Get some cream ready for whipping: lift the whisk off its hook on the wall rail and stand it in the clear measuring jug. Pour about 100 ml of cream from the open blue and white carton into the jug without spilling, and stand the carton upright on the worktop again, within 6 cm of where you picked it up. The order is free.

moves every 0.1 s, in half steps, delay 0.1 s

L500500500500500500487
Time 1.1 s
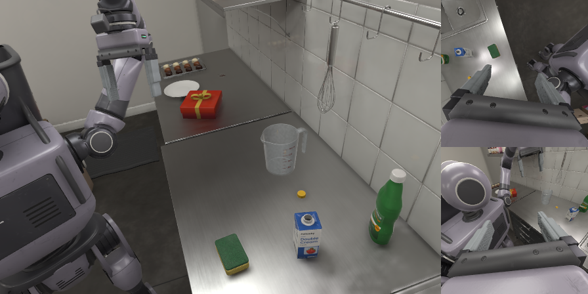C537 R390564317531530590595495469094e331605266 L445569393502594465403510521094e431563467

L507508496500496500500
L519518494499492499500
L538534488495484497500
L556550482490474495500
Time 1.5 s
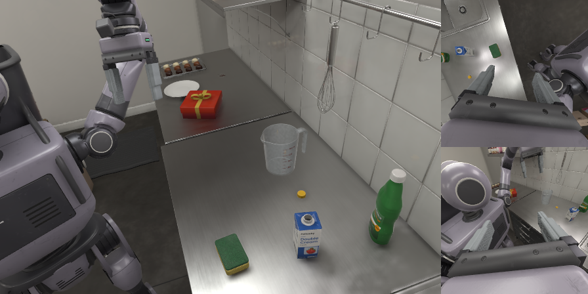C537 R390564317531530590595495469094e331605266 L448571392504593464402511517081e431564467

L568562477489468494500
L574568475491466492500
L574568475491466492500
L574568475489464494500
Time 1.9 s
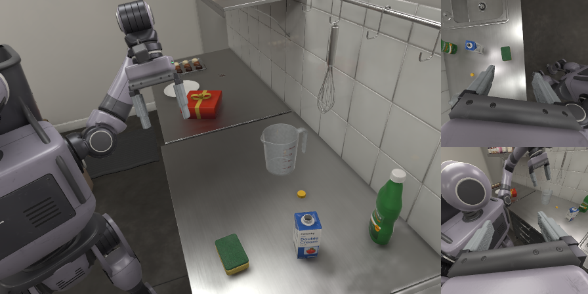C537 R390564317531530590595495469094e331605266 L462585387517590460401515493081e435570470

L575568476489464494500
L575568479491464492500
L574568477491464492500
L572566479488464492500
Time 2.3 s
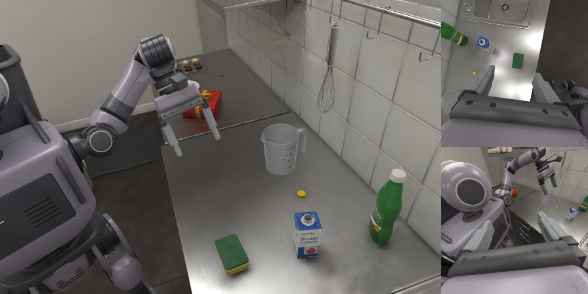C537 R390564317531530590595495469094e331605266 L478599382531586459408518466081e439573470

L571564480488464492500
L569564481488464492500
L566562481491464492500
L562560482489464491500
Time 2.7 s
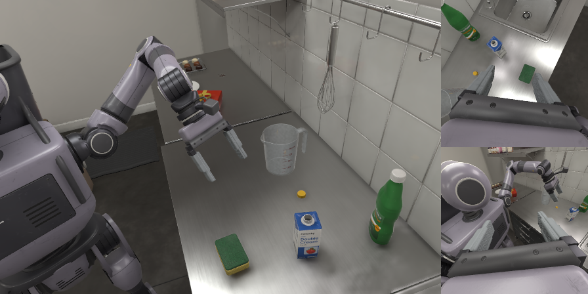C537 R390564317531530590595495469094e331605266 L493613377546581462420518442081e442572466

L559556485488464492500
L556554485488464492500
L555552486486464491500
L550550487486464491500
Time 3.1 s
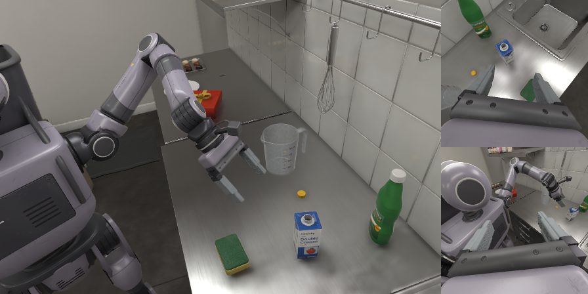C537 R390564317531530590595495469094e331605266 L505625374558575469439516422081e447568457

L547546490486464491500e533496447
L543546491486466491500
L539544490486466491500
L537544491486464491500
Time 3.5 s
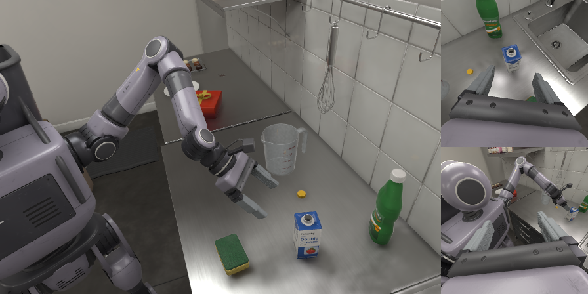C537 R390564317531530590595495469094e331605266 L514635371569569478461510408081e454567446

L537542491486466491500
L536542492486468491500
L530534495489474494500
L520524496493482495500
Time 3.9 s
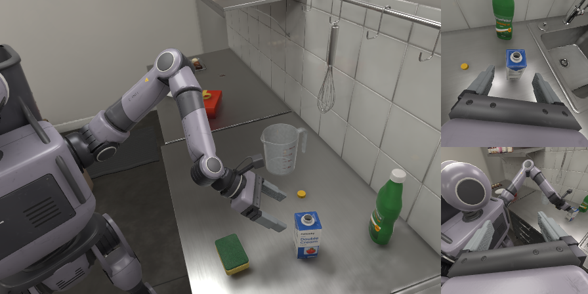C537 R390564317531530590595495469094e331605266 L522645369577563490485502401081e462572435

L510512499495490497500
L503504500
L500500500500500500500
hold
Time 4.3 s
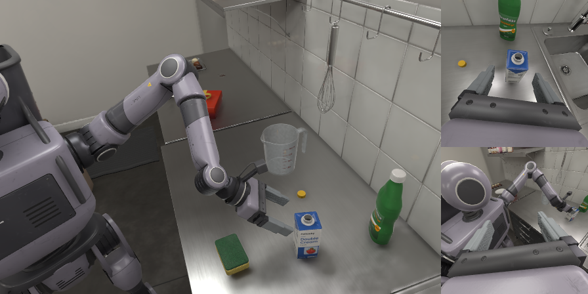C537 R390564317531530590595495469094e331605266 L524647369579561493492499400081e464574431

hold
L507506499
L516514497
L527530492
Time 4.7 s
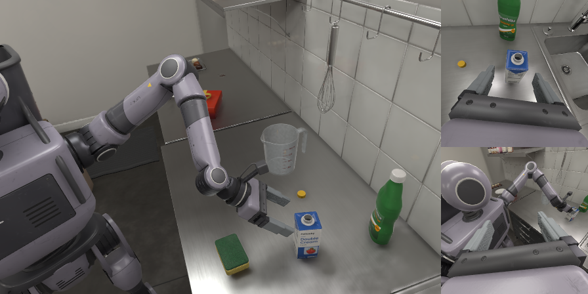C537 R390564317531530590595495469094e331605266 L525648368579562493492500400081e464574430

L540542488500502500500
L547552490
L547554496e518530463
L540548497
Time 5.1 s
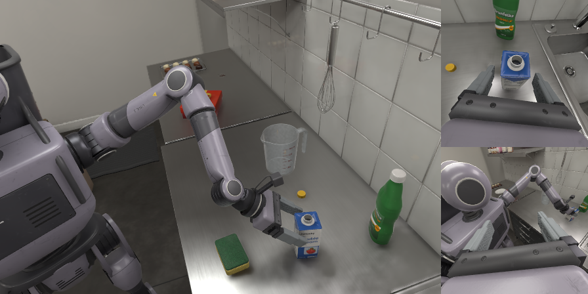C537 R390564317531530590595495469094e331605266 L534657366578562493491500400081e468580425

L533538498501502499497
L526530499
L520524498500500500500
L513516499500500500497
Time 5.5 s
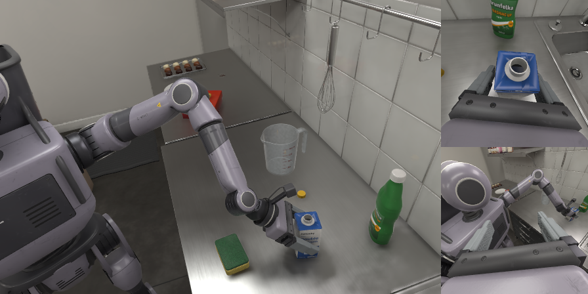C537 R390564317531530590595495469094e331605266 L540665366578562493490501400078e470585419

L504508499500500500497
L500500500500500500497
L500500500500500500497
L500500500500500500497
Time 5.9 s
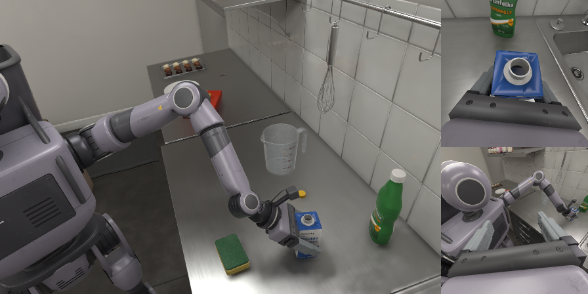C537 R390564317531530590595495469094e331605266 L541667365578562493491500400072e471587418

L500500500500500500497
L500500500500500500497
L500500500500500500497
L500500500500500500497
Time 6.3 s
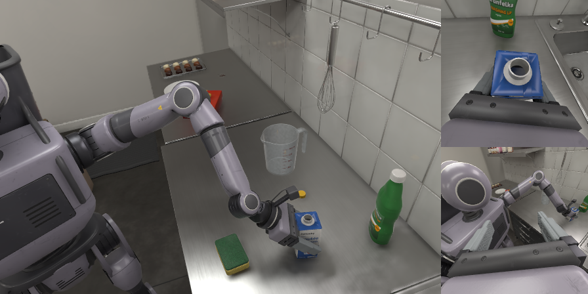C537 R390564317531530590595495469094e331605266 L542667365578562493491501400066e471587418

L500500500500500500497
L500500500500500500497
L500500500500500500497
hold
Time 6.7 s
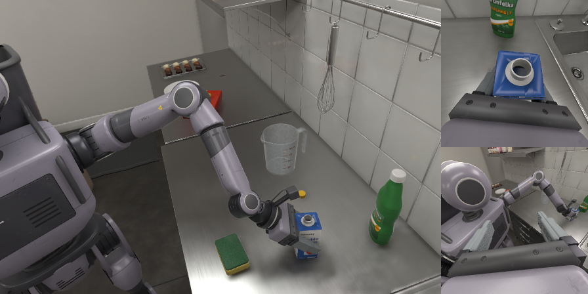C537 R390564317531530590595495469094e331605266 L542667366578562493491500400062e471587418

L500500500500500500497
hold
hold
L500500500500500500497
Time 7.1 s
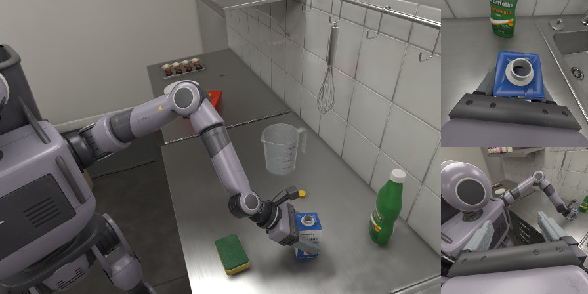C537 R390564317531530590595495469094e331605266 L542667365578562493491500400061e471587418

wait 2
L498484504
L497464511497500500500
L491444535493504501500
L482436558490508504500
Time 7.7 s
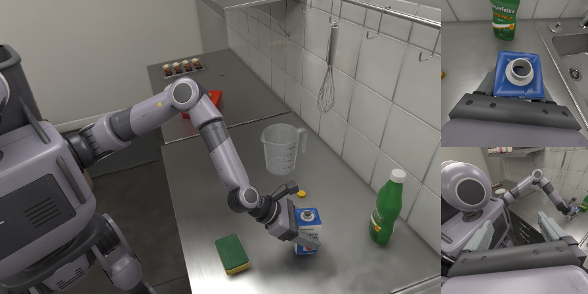C537 R391564317531530590595495469094e331605266 L541662367578562492490499400061e470585420

L482440573484504503500
L486448577480498504500e463506621
L491458577476492506500e458510607
L495462579471486507500e454496584
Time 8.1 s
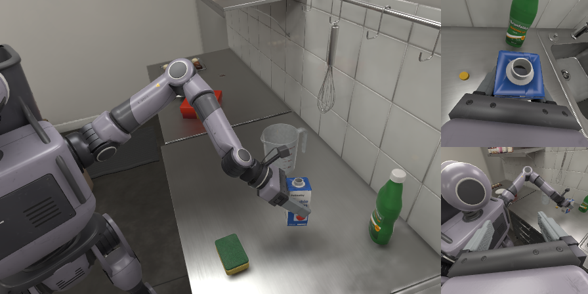C537 R390564317531530590595495469094e331605266 L538650383576562483489487402061e464583445

L498466585468482507500e449484566
L500462588468480507500e446478559
L502462589468480507500
L503462591468480507500
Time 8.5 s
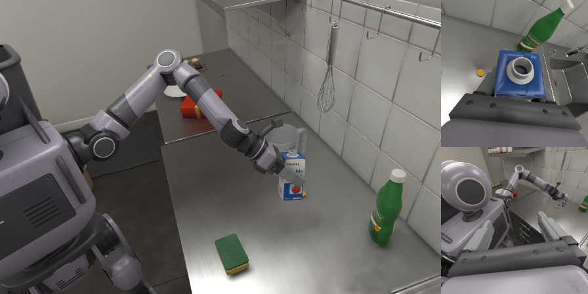C537 R390564317531530590595495469094e331605266 L538642401576562478502464407061e454581461

L502462592468478507500
L500462591467478508497
L500464588468480507500
L502464584471482504500e458484519
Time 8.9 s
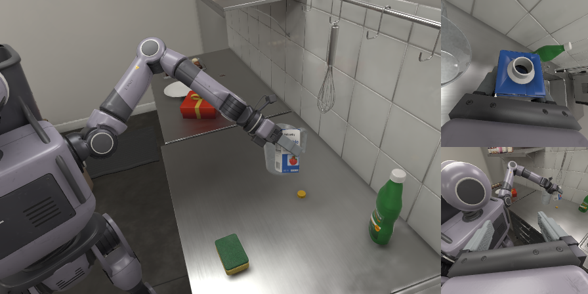C537 R390564317531530590595495469094e330605266 L539635420576560475518443420061e442573467

L502468568477486504500e464518538
L501478547483490505500e474532540
L501490526490494504500
L501496510
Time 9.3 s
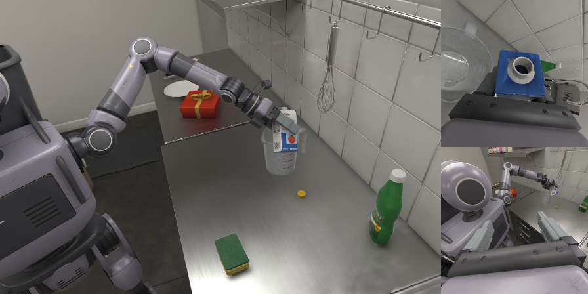C537 R390564317531530590595495469094e331605266 L539629433577558473526432431061e434574473

L499498501
hold
hold
L499500496489500499500
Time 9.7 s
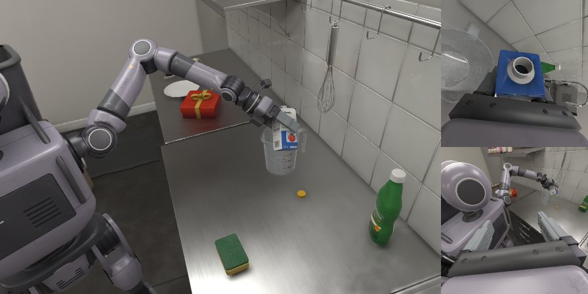C537 R390564317531530590595495469094e331605266 L539629434577558473527432432061e433575475

L499502490479500500500
L499506487470500500500
L498510486465500499500
L498508486462500499500
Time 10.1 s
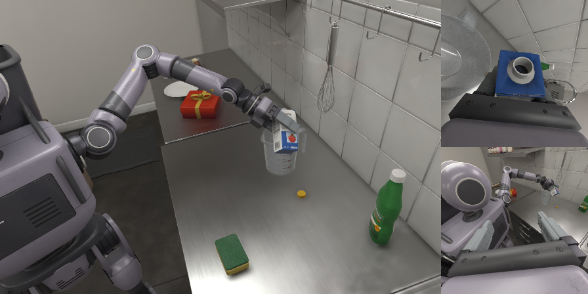C537 R390564317531530590595495469094e331605266 L539630432577553463527422444061e433581478

L498504486462500499500
L499500487462500499500
L501498489462500499500
L501496492462500499500
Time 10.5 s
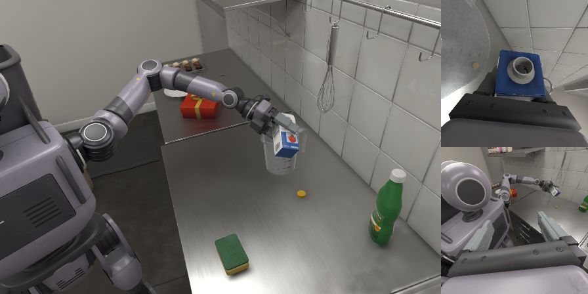C537 R390564317531530590595495469094e331605266 L539631430577540450527409468061e431595484

L499494493465500499500
L500492494475500498500
L500494497483500499500
L499496499489500499500
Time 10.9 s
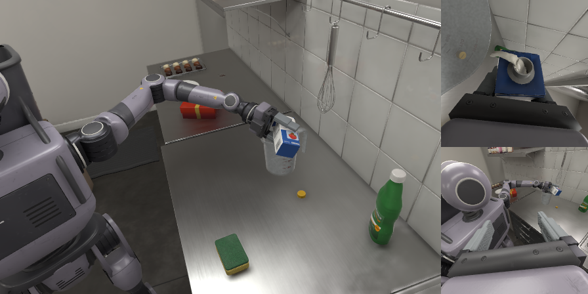C537 R390564317531530590595495469094e331605266 L539630429577528443526404489061e430609487

L500496500492500499500
L500496500494500500500
L500496500494500500500
hold
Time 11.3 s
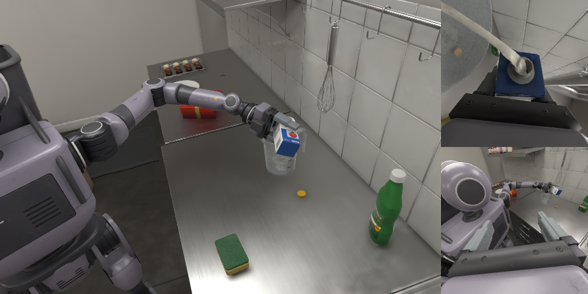C537 R390564317531530590595495469094e331605266 L539630429577524441526404495061e430612487

L499496501494500500500
hold
L500496500496500501500
L499496499494500500500
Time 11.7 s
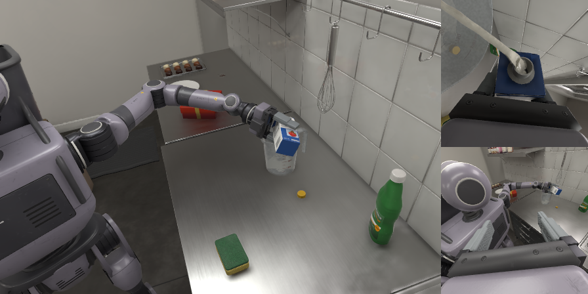C537 R390564317531530590595495469094e331605266 L539629429577522440526404498061e429614487

L499496499
L500498500497500500500
L500496500496500501500
L500496500494500500500
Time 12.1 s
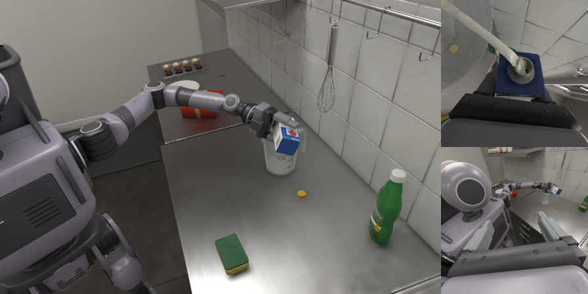C537 R390564317531530590595495469094e331605266 L539629429577520440526404501061e429615487

hold
L500498500496500498500
L499496499494500500500
L500496500
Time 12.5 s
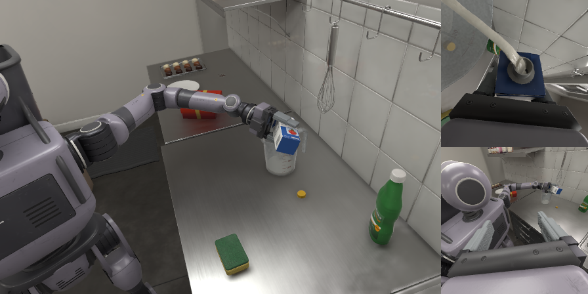C537 R390564317531530590595495469094e331605266 L539628429577518439526403505061e429617487

L500496500496500501500
L500496500494500500500
hold
L500496500497500500500
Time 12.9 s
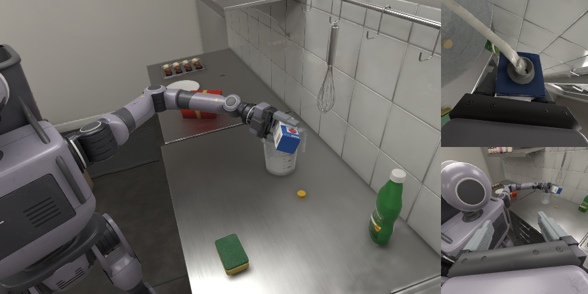C537 R390564317531530590595495469094e331605266 L539628429577516439526404508060e429619487

L500496500497500500500
L499500499503500500500
L499508499511500501500
L500510500523500501500
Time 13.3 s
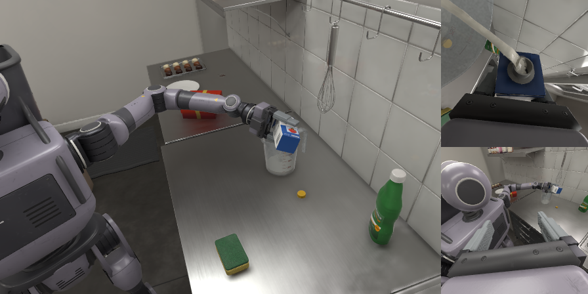C537 R390564317531530590595495469094e331605266 L539628429577517439526404507060e429619487

L499512501530500500500
L499512501533500501500
L498508504533500501500e506444495
L500504506534500502500e506444492
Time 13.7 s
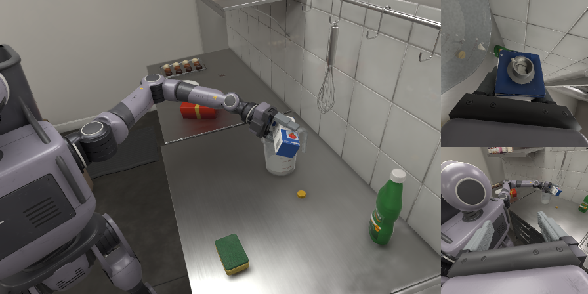C537 R390564317531530590595495469094e331605266 L539630429577530444527405486060e430609487

L499502508534500502500
L499502508533500501500
L498500510533500501500
L499496511533500501500
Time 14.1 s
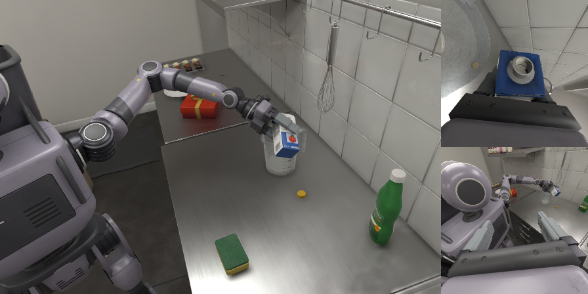C537 R390564317531530590595495469094e331605266 L539631430577543453527411463060e431596485

L501494513533500501500
L501490513534500499500e506432468
L501488513533500501500
L499490511527500500500
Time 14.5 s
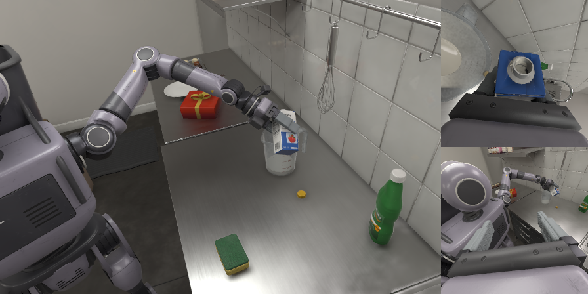C537 R390564317531530590595495469094e331605266 L539630433577554465527423442060e433583479

L499494511520500501500
L500498506511500501500
hold
hold
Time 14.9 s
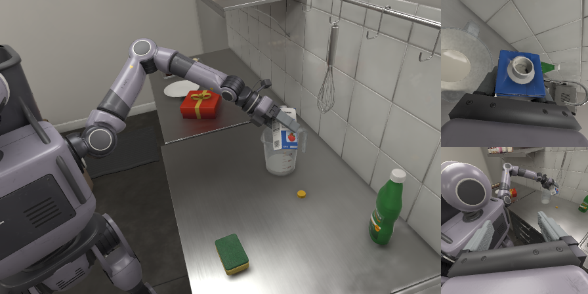C537 R390564317531530590595495469094e331605266 L539629434577558472527431432060e433575475

hold
L499506487504504499500
L503510470510508496500
L506514449517512495500e531464454
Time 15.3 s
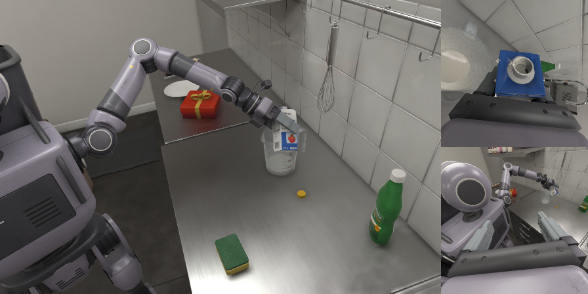C537 R390564317531530590595495469094e331605266 L539629432576558472526433430060e434575474

L505520431524516494500e540476454
L505526418529520493500e544506471
L508526415530522492500e546530486
L509524417530522492500e549536483
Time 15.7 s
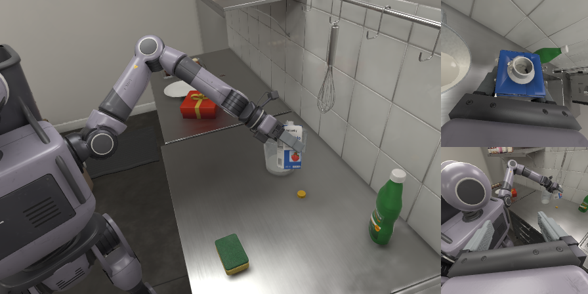C537 R390564317531530590595495469094e331605266 L540634417576560473513446417060e441571466

L509524417530522492500e551534476
L506526417530522492500e551532468
L506526417530522492500e549526459
L508524415530522492500e549518446
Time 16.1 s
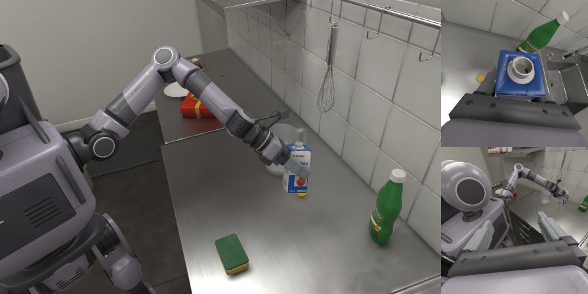C537 R390564317531530590595495469094e330605266 L542640399575561475497467406060e452578461

L508524415529520490500e547506432
L506532414529516490500e545498415
L504542411526512490500e543500401
L499558418519500491500e542512396
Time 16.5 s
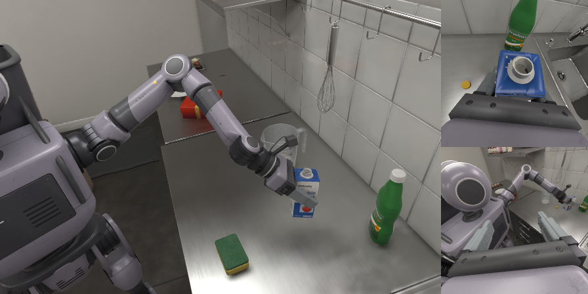C537 R390564317531530590595495469094e331605266 L543647381576562480483489402060e462580446

L494570430510490491500e537526397
L490566447503488492500
L492552461500490494500
L496536480500494497500
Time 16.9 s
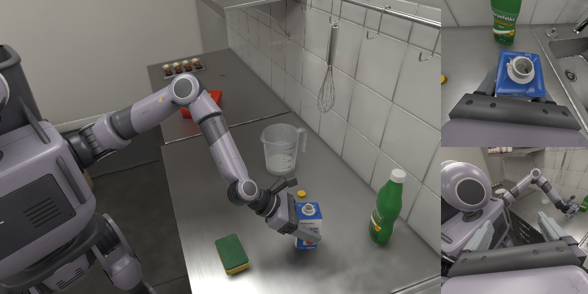C537 R391564317531530590595495469094e331605266 L542662367580558489488497401060e470585425

L496528493501498499526
L500516500
L500504500
hold
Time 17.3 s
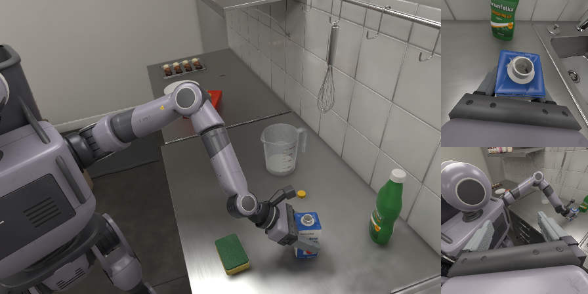C537 R390564317531530590595495469094e331605266 L542667366581557491490497400075e471588420

hold
hold
hold
hold
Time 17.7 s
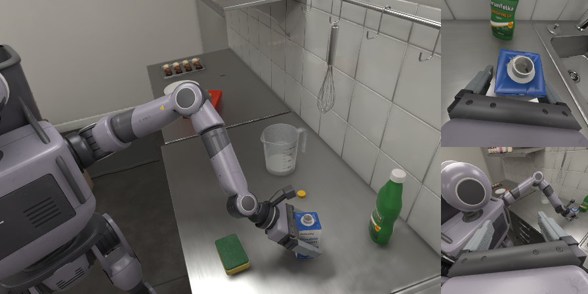C537 R390564317531530590595495469094e331605266 L542667366581558491490498401086e471588420

L499484501
L497462500
L494432500
L493412501500498500500e477450526
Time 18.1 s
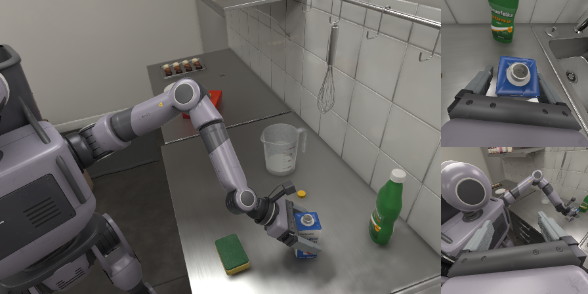C537 R390564317531530590595495469094e331605266 L541661366581558491490498401086e471586421

L492398509499496499500e473446527
L497394521502492493500
L506404546505484488500
L513418566508476482500
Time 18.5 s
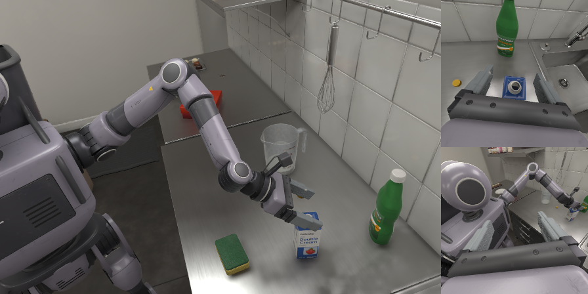C537 R390564317531530590595495469094e331605266 L540640369584555494494498400086e465576427

L517428579510472478500
L518430583510472475500
L519432585511472474500
L519432585511472474500
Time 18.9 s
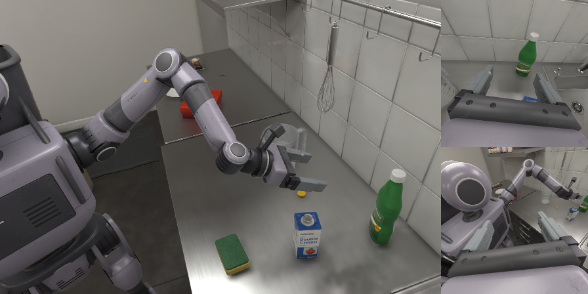C537 R390564317531530590595495469094e331605266 L544624386590540515514504401086e461571433

L519434588511474474500
L519434590510474472462e486488515
L520436595510476472500e488490513
L521436596512476471500
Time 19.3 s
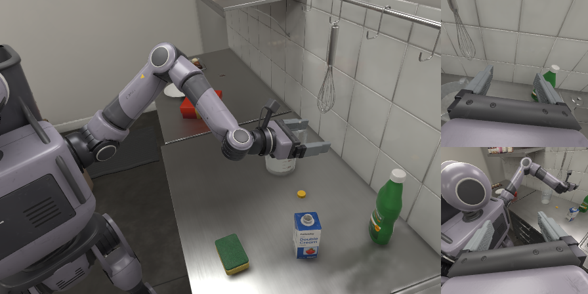C537 R390564317531530590595495469094e331605266 L548610405592520535534507406086e458568437

L521440599512478471500
L522442600512478471500
L522444600513478470500
L521446599513480470500
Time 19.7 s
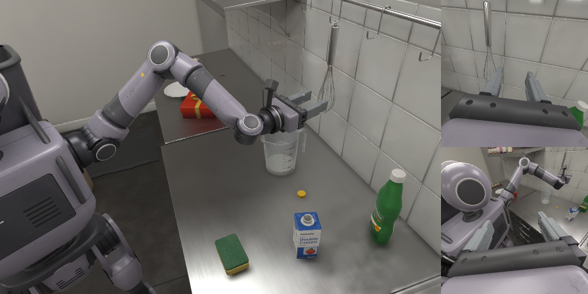C537 R390564317531530590595495469094e331605266 L553597426586498550550505414048e457568441

L520450595513482472500
L519452588511484474500e503502495
L513462566508486479500e504494480
L507474542505492488500e504494483
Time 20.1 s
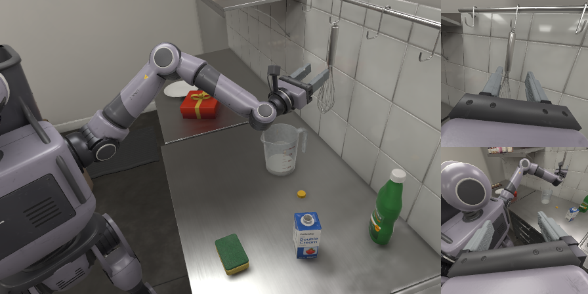C537 R390564317531530590595495469094e331605266 L558587446577476560562501421048e457570443

L503488521503496495500
hold
hold
hold
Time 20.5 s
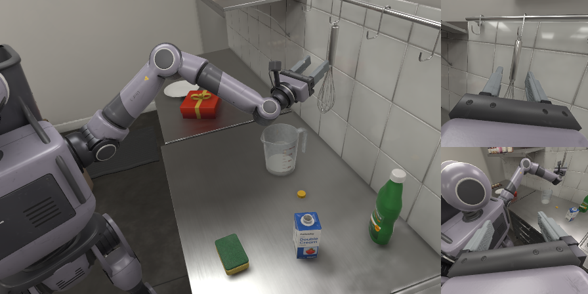C537 R390564317531530590595495469094e331605266 L559584450574472561564500423048e458569441

hold
L508494506500502497500
L518486514503502495500
L530476524506504492500e508504488
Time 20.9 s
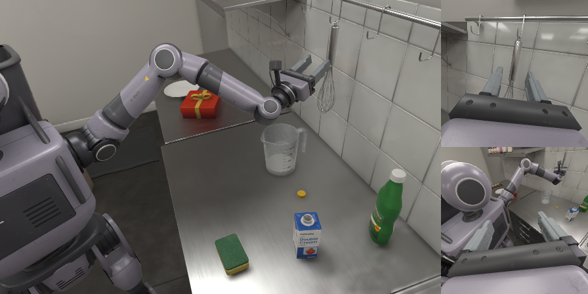C537 R390564317531530590595495469094e331605266 L560583451574471561563499423048e458570441

L536470532508508491500e510504481
L539466532509508492500e512508481
L537472529507506493500e515512481
L533480525503504495500e516516485
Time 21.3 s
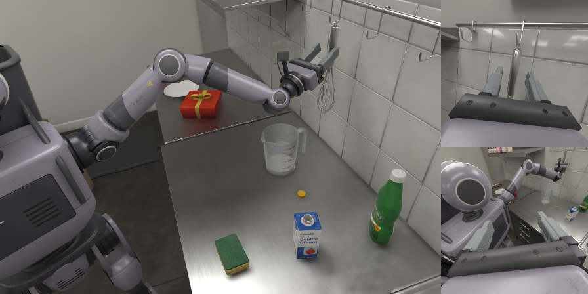C537 R390564317531530590595495469094e331606266 L568577457574463556560500420048e460571438

L529492520503502497485e516520485
L524498518e512518484
L520500514e512516487
L511498506e506508492
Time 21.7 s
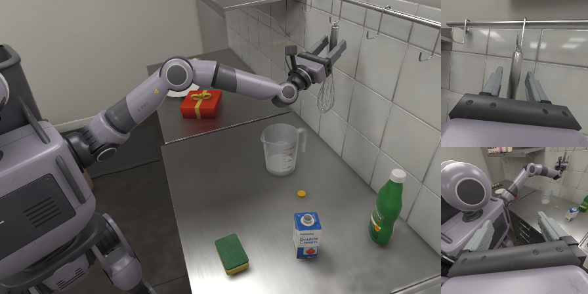C537 R390564317531530590595495469094e330605266 L574576462574461554559500419046e464575435

hold
hold
L500500500500500500466
hold
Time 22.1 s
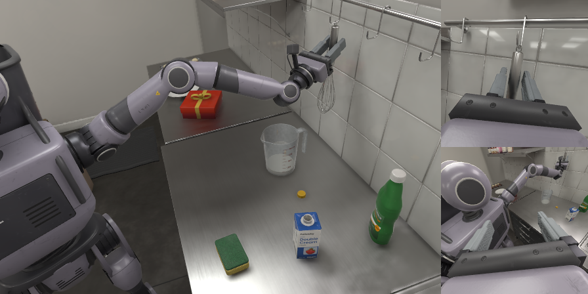C537 R390564317531530590595495469094e330605266 L574575462574461554559500419021e465576434

hold
hold
hold
hold
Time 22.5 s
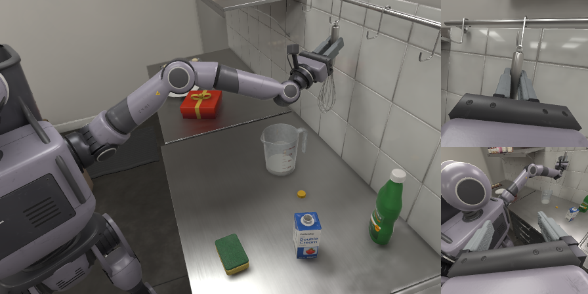C537 R390564317531530590595495469094e330605266 L574575462574461554559500419020e465576434

L496502501497500505500
L490502501495500515500
L483504499492500524500
L479504495490500531500
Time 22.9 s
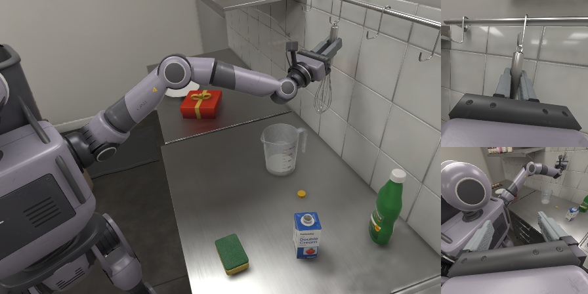C537 R390564317531530590595495469094e331605266 L573576462577468555559502419020e463574435

L476502494490500533500
L478502496490498533500
L480502499488498532500
L482502498488498532500e472480520
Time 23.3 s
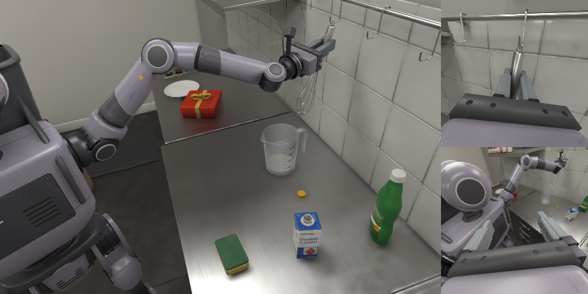C537 R390564317531530590595495469094e331605266 L568575460582491557557511419020e455564437

L482502498490500533500e476490530
L483500499488500535500e481496530
L483500499488498535500e490502525
L483498499488498535500e497508521
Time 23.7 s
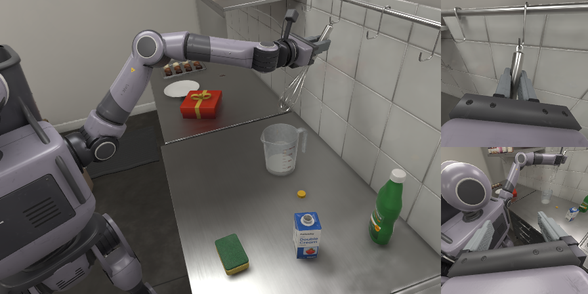C537 R390564317531530590595495469094e331605266 L564574459582515556553518417020e449560442

L483498499490498533500e502508511
L483494499490498533500
L485492498490498533500
L486492499490498533500
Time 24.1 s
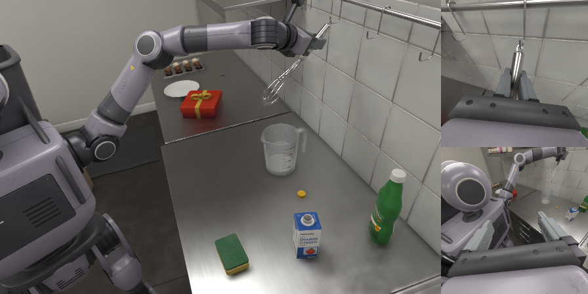C537 R390564317531530590595495469094e331605266 L560573458575539554549524416020e449562444

L489492499491500526500
L492494499493500519500
L496490501
L499486501
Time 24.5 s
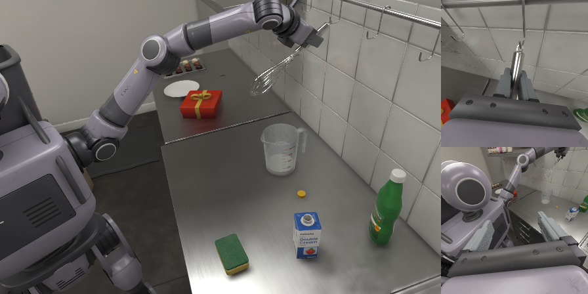C537 R390564317531530590595495469094e331605266 L558571458566554551543528414020e453564440

L501482501
L504480502500500500500
L505476503
L504470504
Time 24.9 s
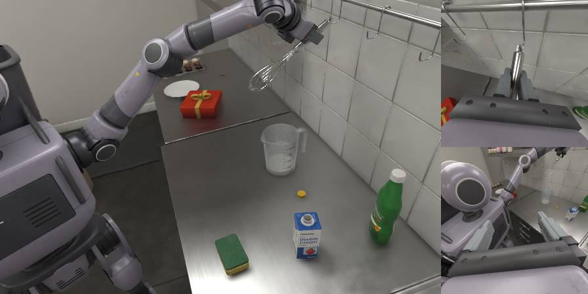C537 R390564317531530590595495469094e331605266 L558569457565556551543528414020e455565437

L491466508502500490500
L470488511502502493500
L450500525501506492500
L444516539499510490500
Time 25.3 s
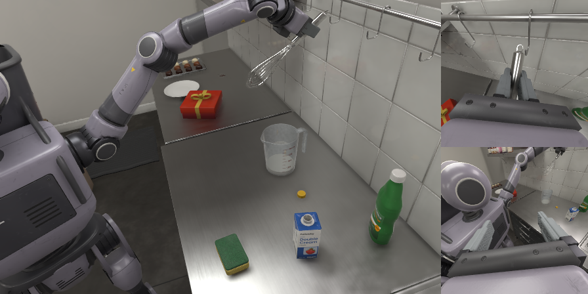C537 R391564317531530590595495469094e331605266 L554564459568552551543527414020e452561440

L456538547501506486500e433508599
L476552540501498477500e454526584
L496552522502490472500e477524550
L512544508502486469500
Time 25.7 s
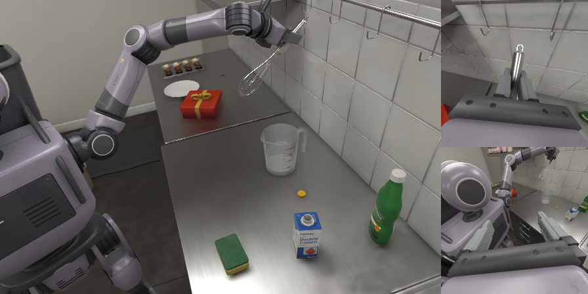C537 R390564317531530590595495469094e331605266 L546572468576542550546521414020e438562460

L521540503502482469500
L525540502502480469500
L524538500502480469500
L521534500502482469500e540516478
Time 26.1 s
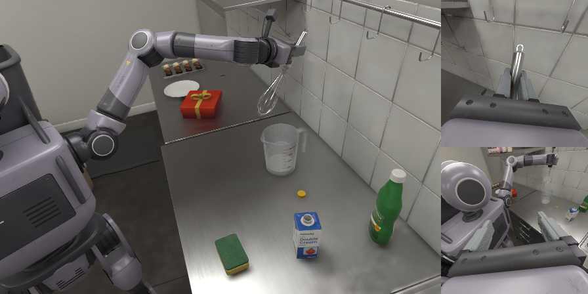C537 R390564317531530590595495469094e331605266 L551581469576524561560510421020e440565461

L517526501503486473500e533510476
L511520501502490482500
L506512500501494489500
L503504500499498496500
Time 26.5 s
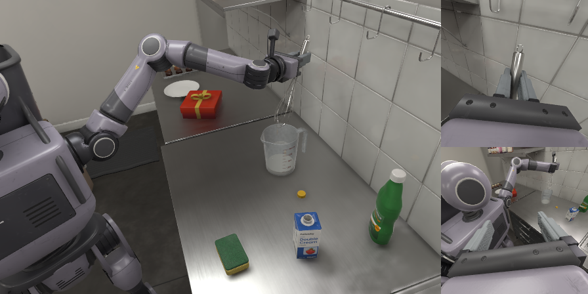C537 R390564317531530590595495469094e331605266 L554587469572511568569501427020e447568456

hold
hold
hold
L499514499499500501500
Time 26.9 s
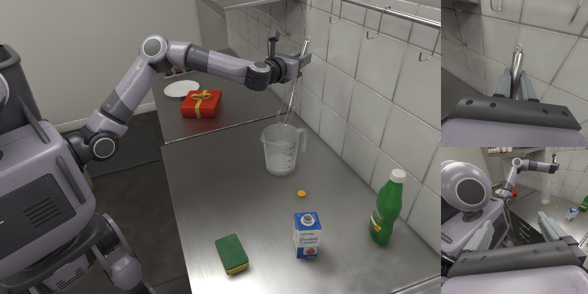C537 R390564317531530590595495469094e331605266 L554587469572511568569500427020e448568456

L497532497
L497556497497500503500
L497576497497502505500
L496592493
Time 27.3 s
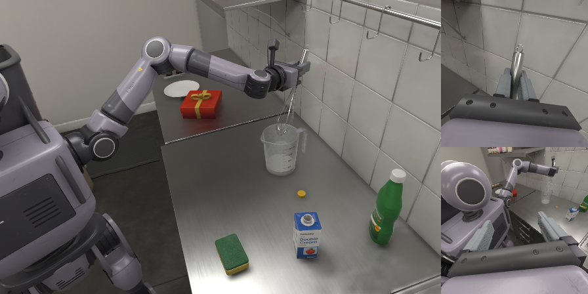C537 R390564317531530590595495469094e331605266 L554596469572513568569499427020e449570457

L495596494e521530503
L495594494e524534500
L495588494e523538501
L496574496e518534502
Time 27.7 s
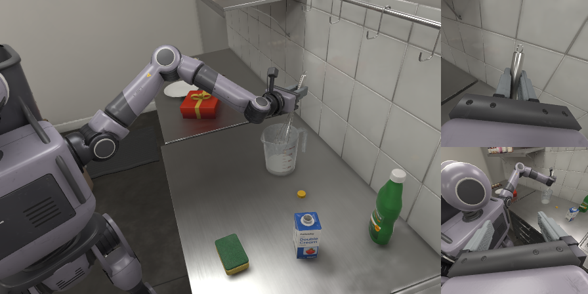C537 R390564317531530590595495469094e331605266 L553616467572514568568500427020e453577458

L497556497
L499540499
L499532501
L500526500
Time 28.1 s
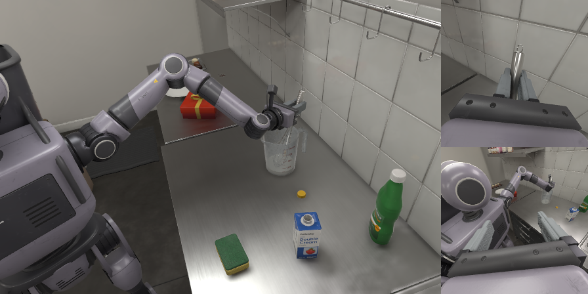C537 R390564317531530590595495469094e331605266 L552627467572514568568500427020e457583458

L500522500
L500514500
hold
L500504500
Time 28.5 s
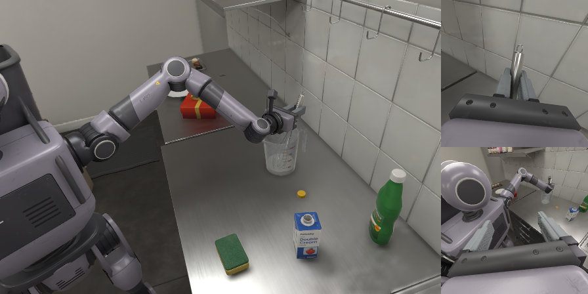C537 R390564317531530590595495469094e331605266 L552630467572515568568500427020e458586459

hold
L500504500500500500538
L501506499501500499500
L501504499
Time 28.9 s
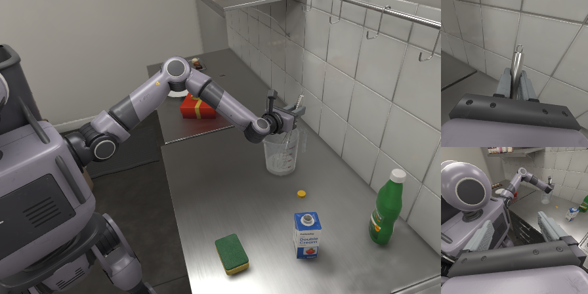C537 R390564317531530590595495469094e331605266 L552630467572515568568500427020e458586459

L496492496
L491474492
L484448485499500501500
L477432480496500504500
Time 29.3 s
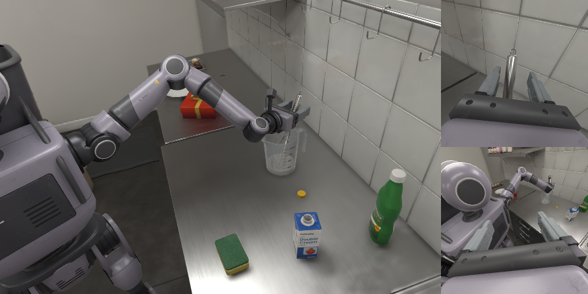C537 R391564317531530590595495469094e331605266 L551627466572514568568500427058e457584459

L471420480492500509500
L470416484486500515500e453436499
L471414486482498519500
L472420487480500520500
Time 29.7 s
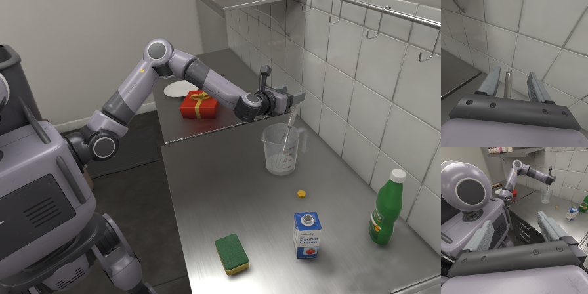C537 R390564317531530590595495469094e331605266 L545610462571525566568500427058e449572459

L478438490485500516500
L486460494490500509500
L495482497494500505500
hold
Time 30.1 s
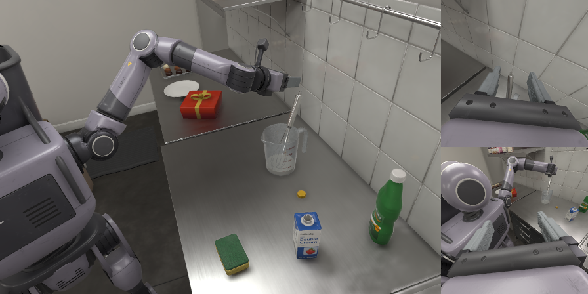C537 R390564317531530590595495469094e331605266 L541598460568538563568500427058e442565460

hold
hold
hold
hold
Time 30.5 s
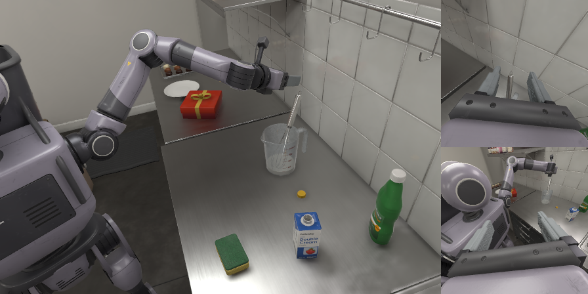C537 R390564317531530590595495469094e331605266 L541598460568539562568500426058e441565460

hold
hold
hold
hold
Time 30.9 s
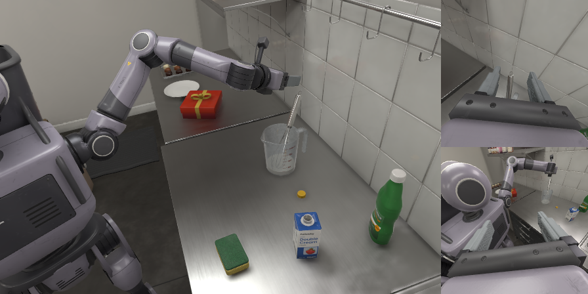C537 R390564317531530590595495469094e331605266 L541598460568539562568500426058e441565460

hold
hold
hold
hold
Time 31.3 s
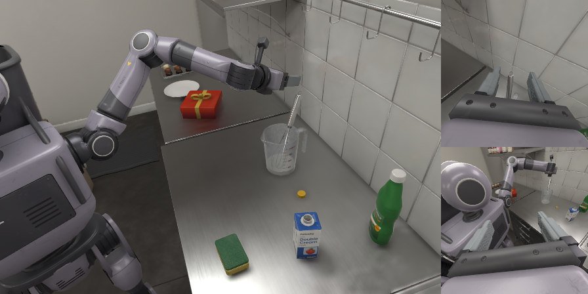C537 R390564317531530590595495469094e331605266 L541598460568539562568500427058e441565460

hold
hold
hold
hold
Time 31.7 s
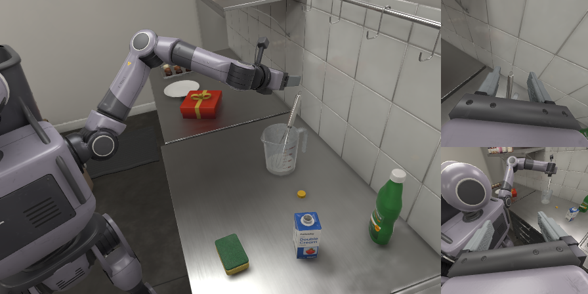C537 R390564317531530590595495469094e331605266 L541598460568539562568500426058e441565460

done
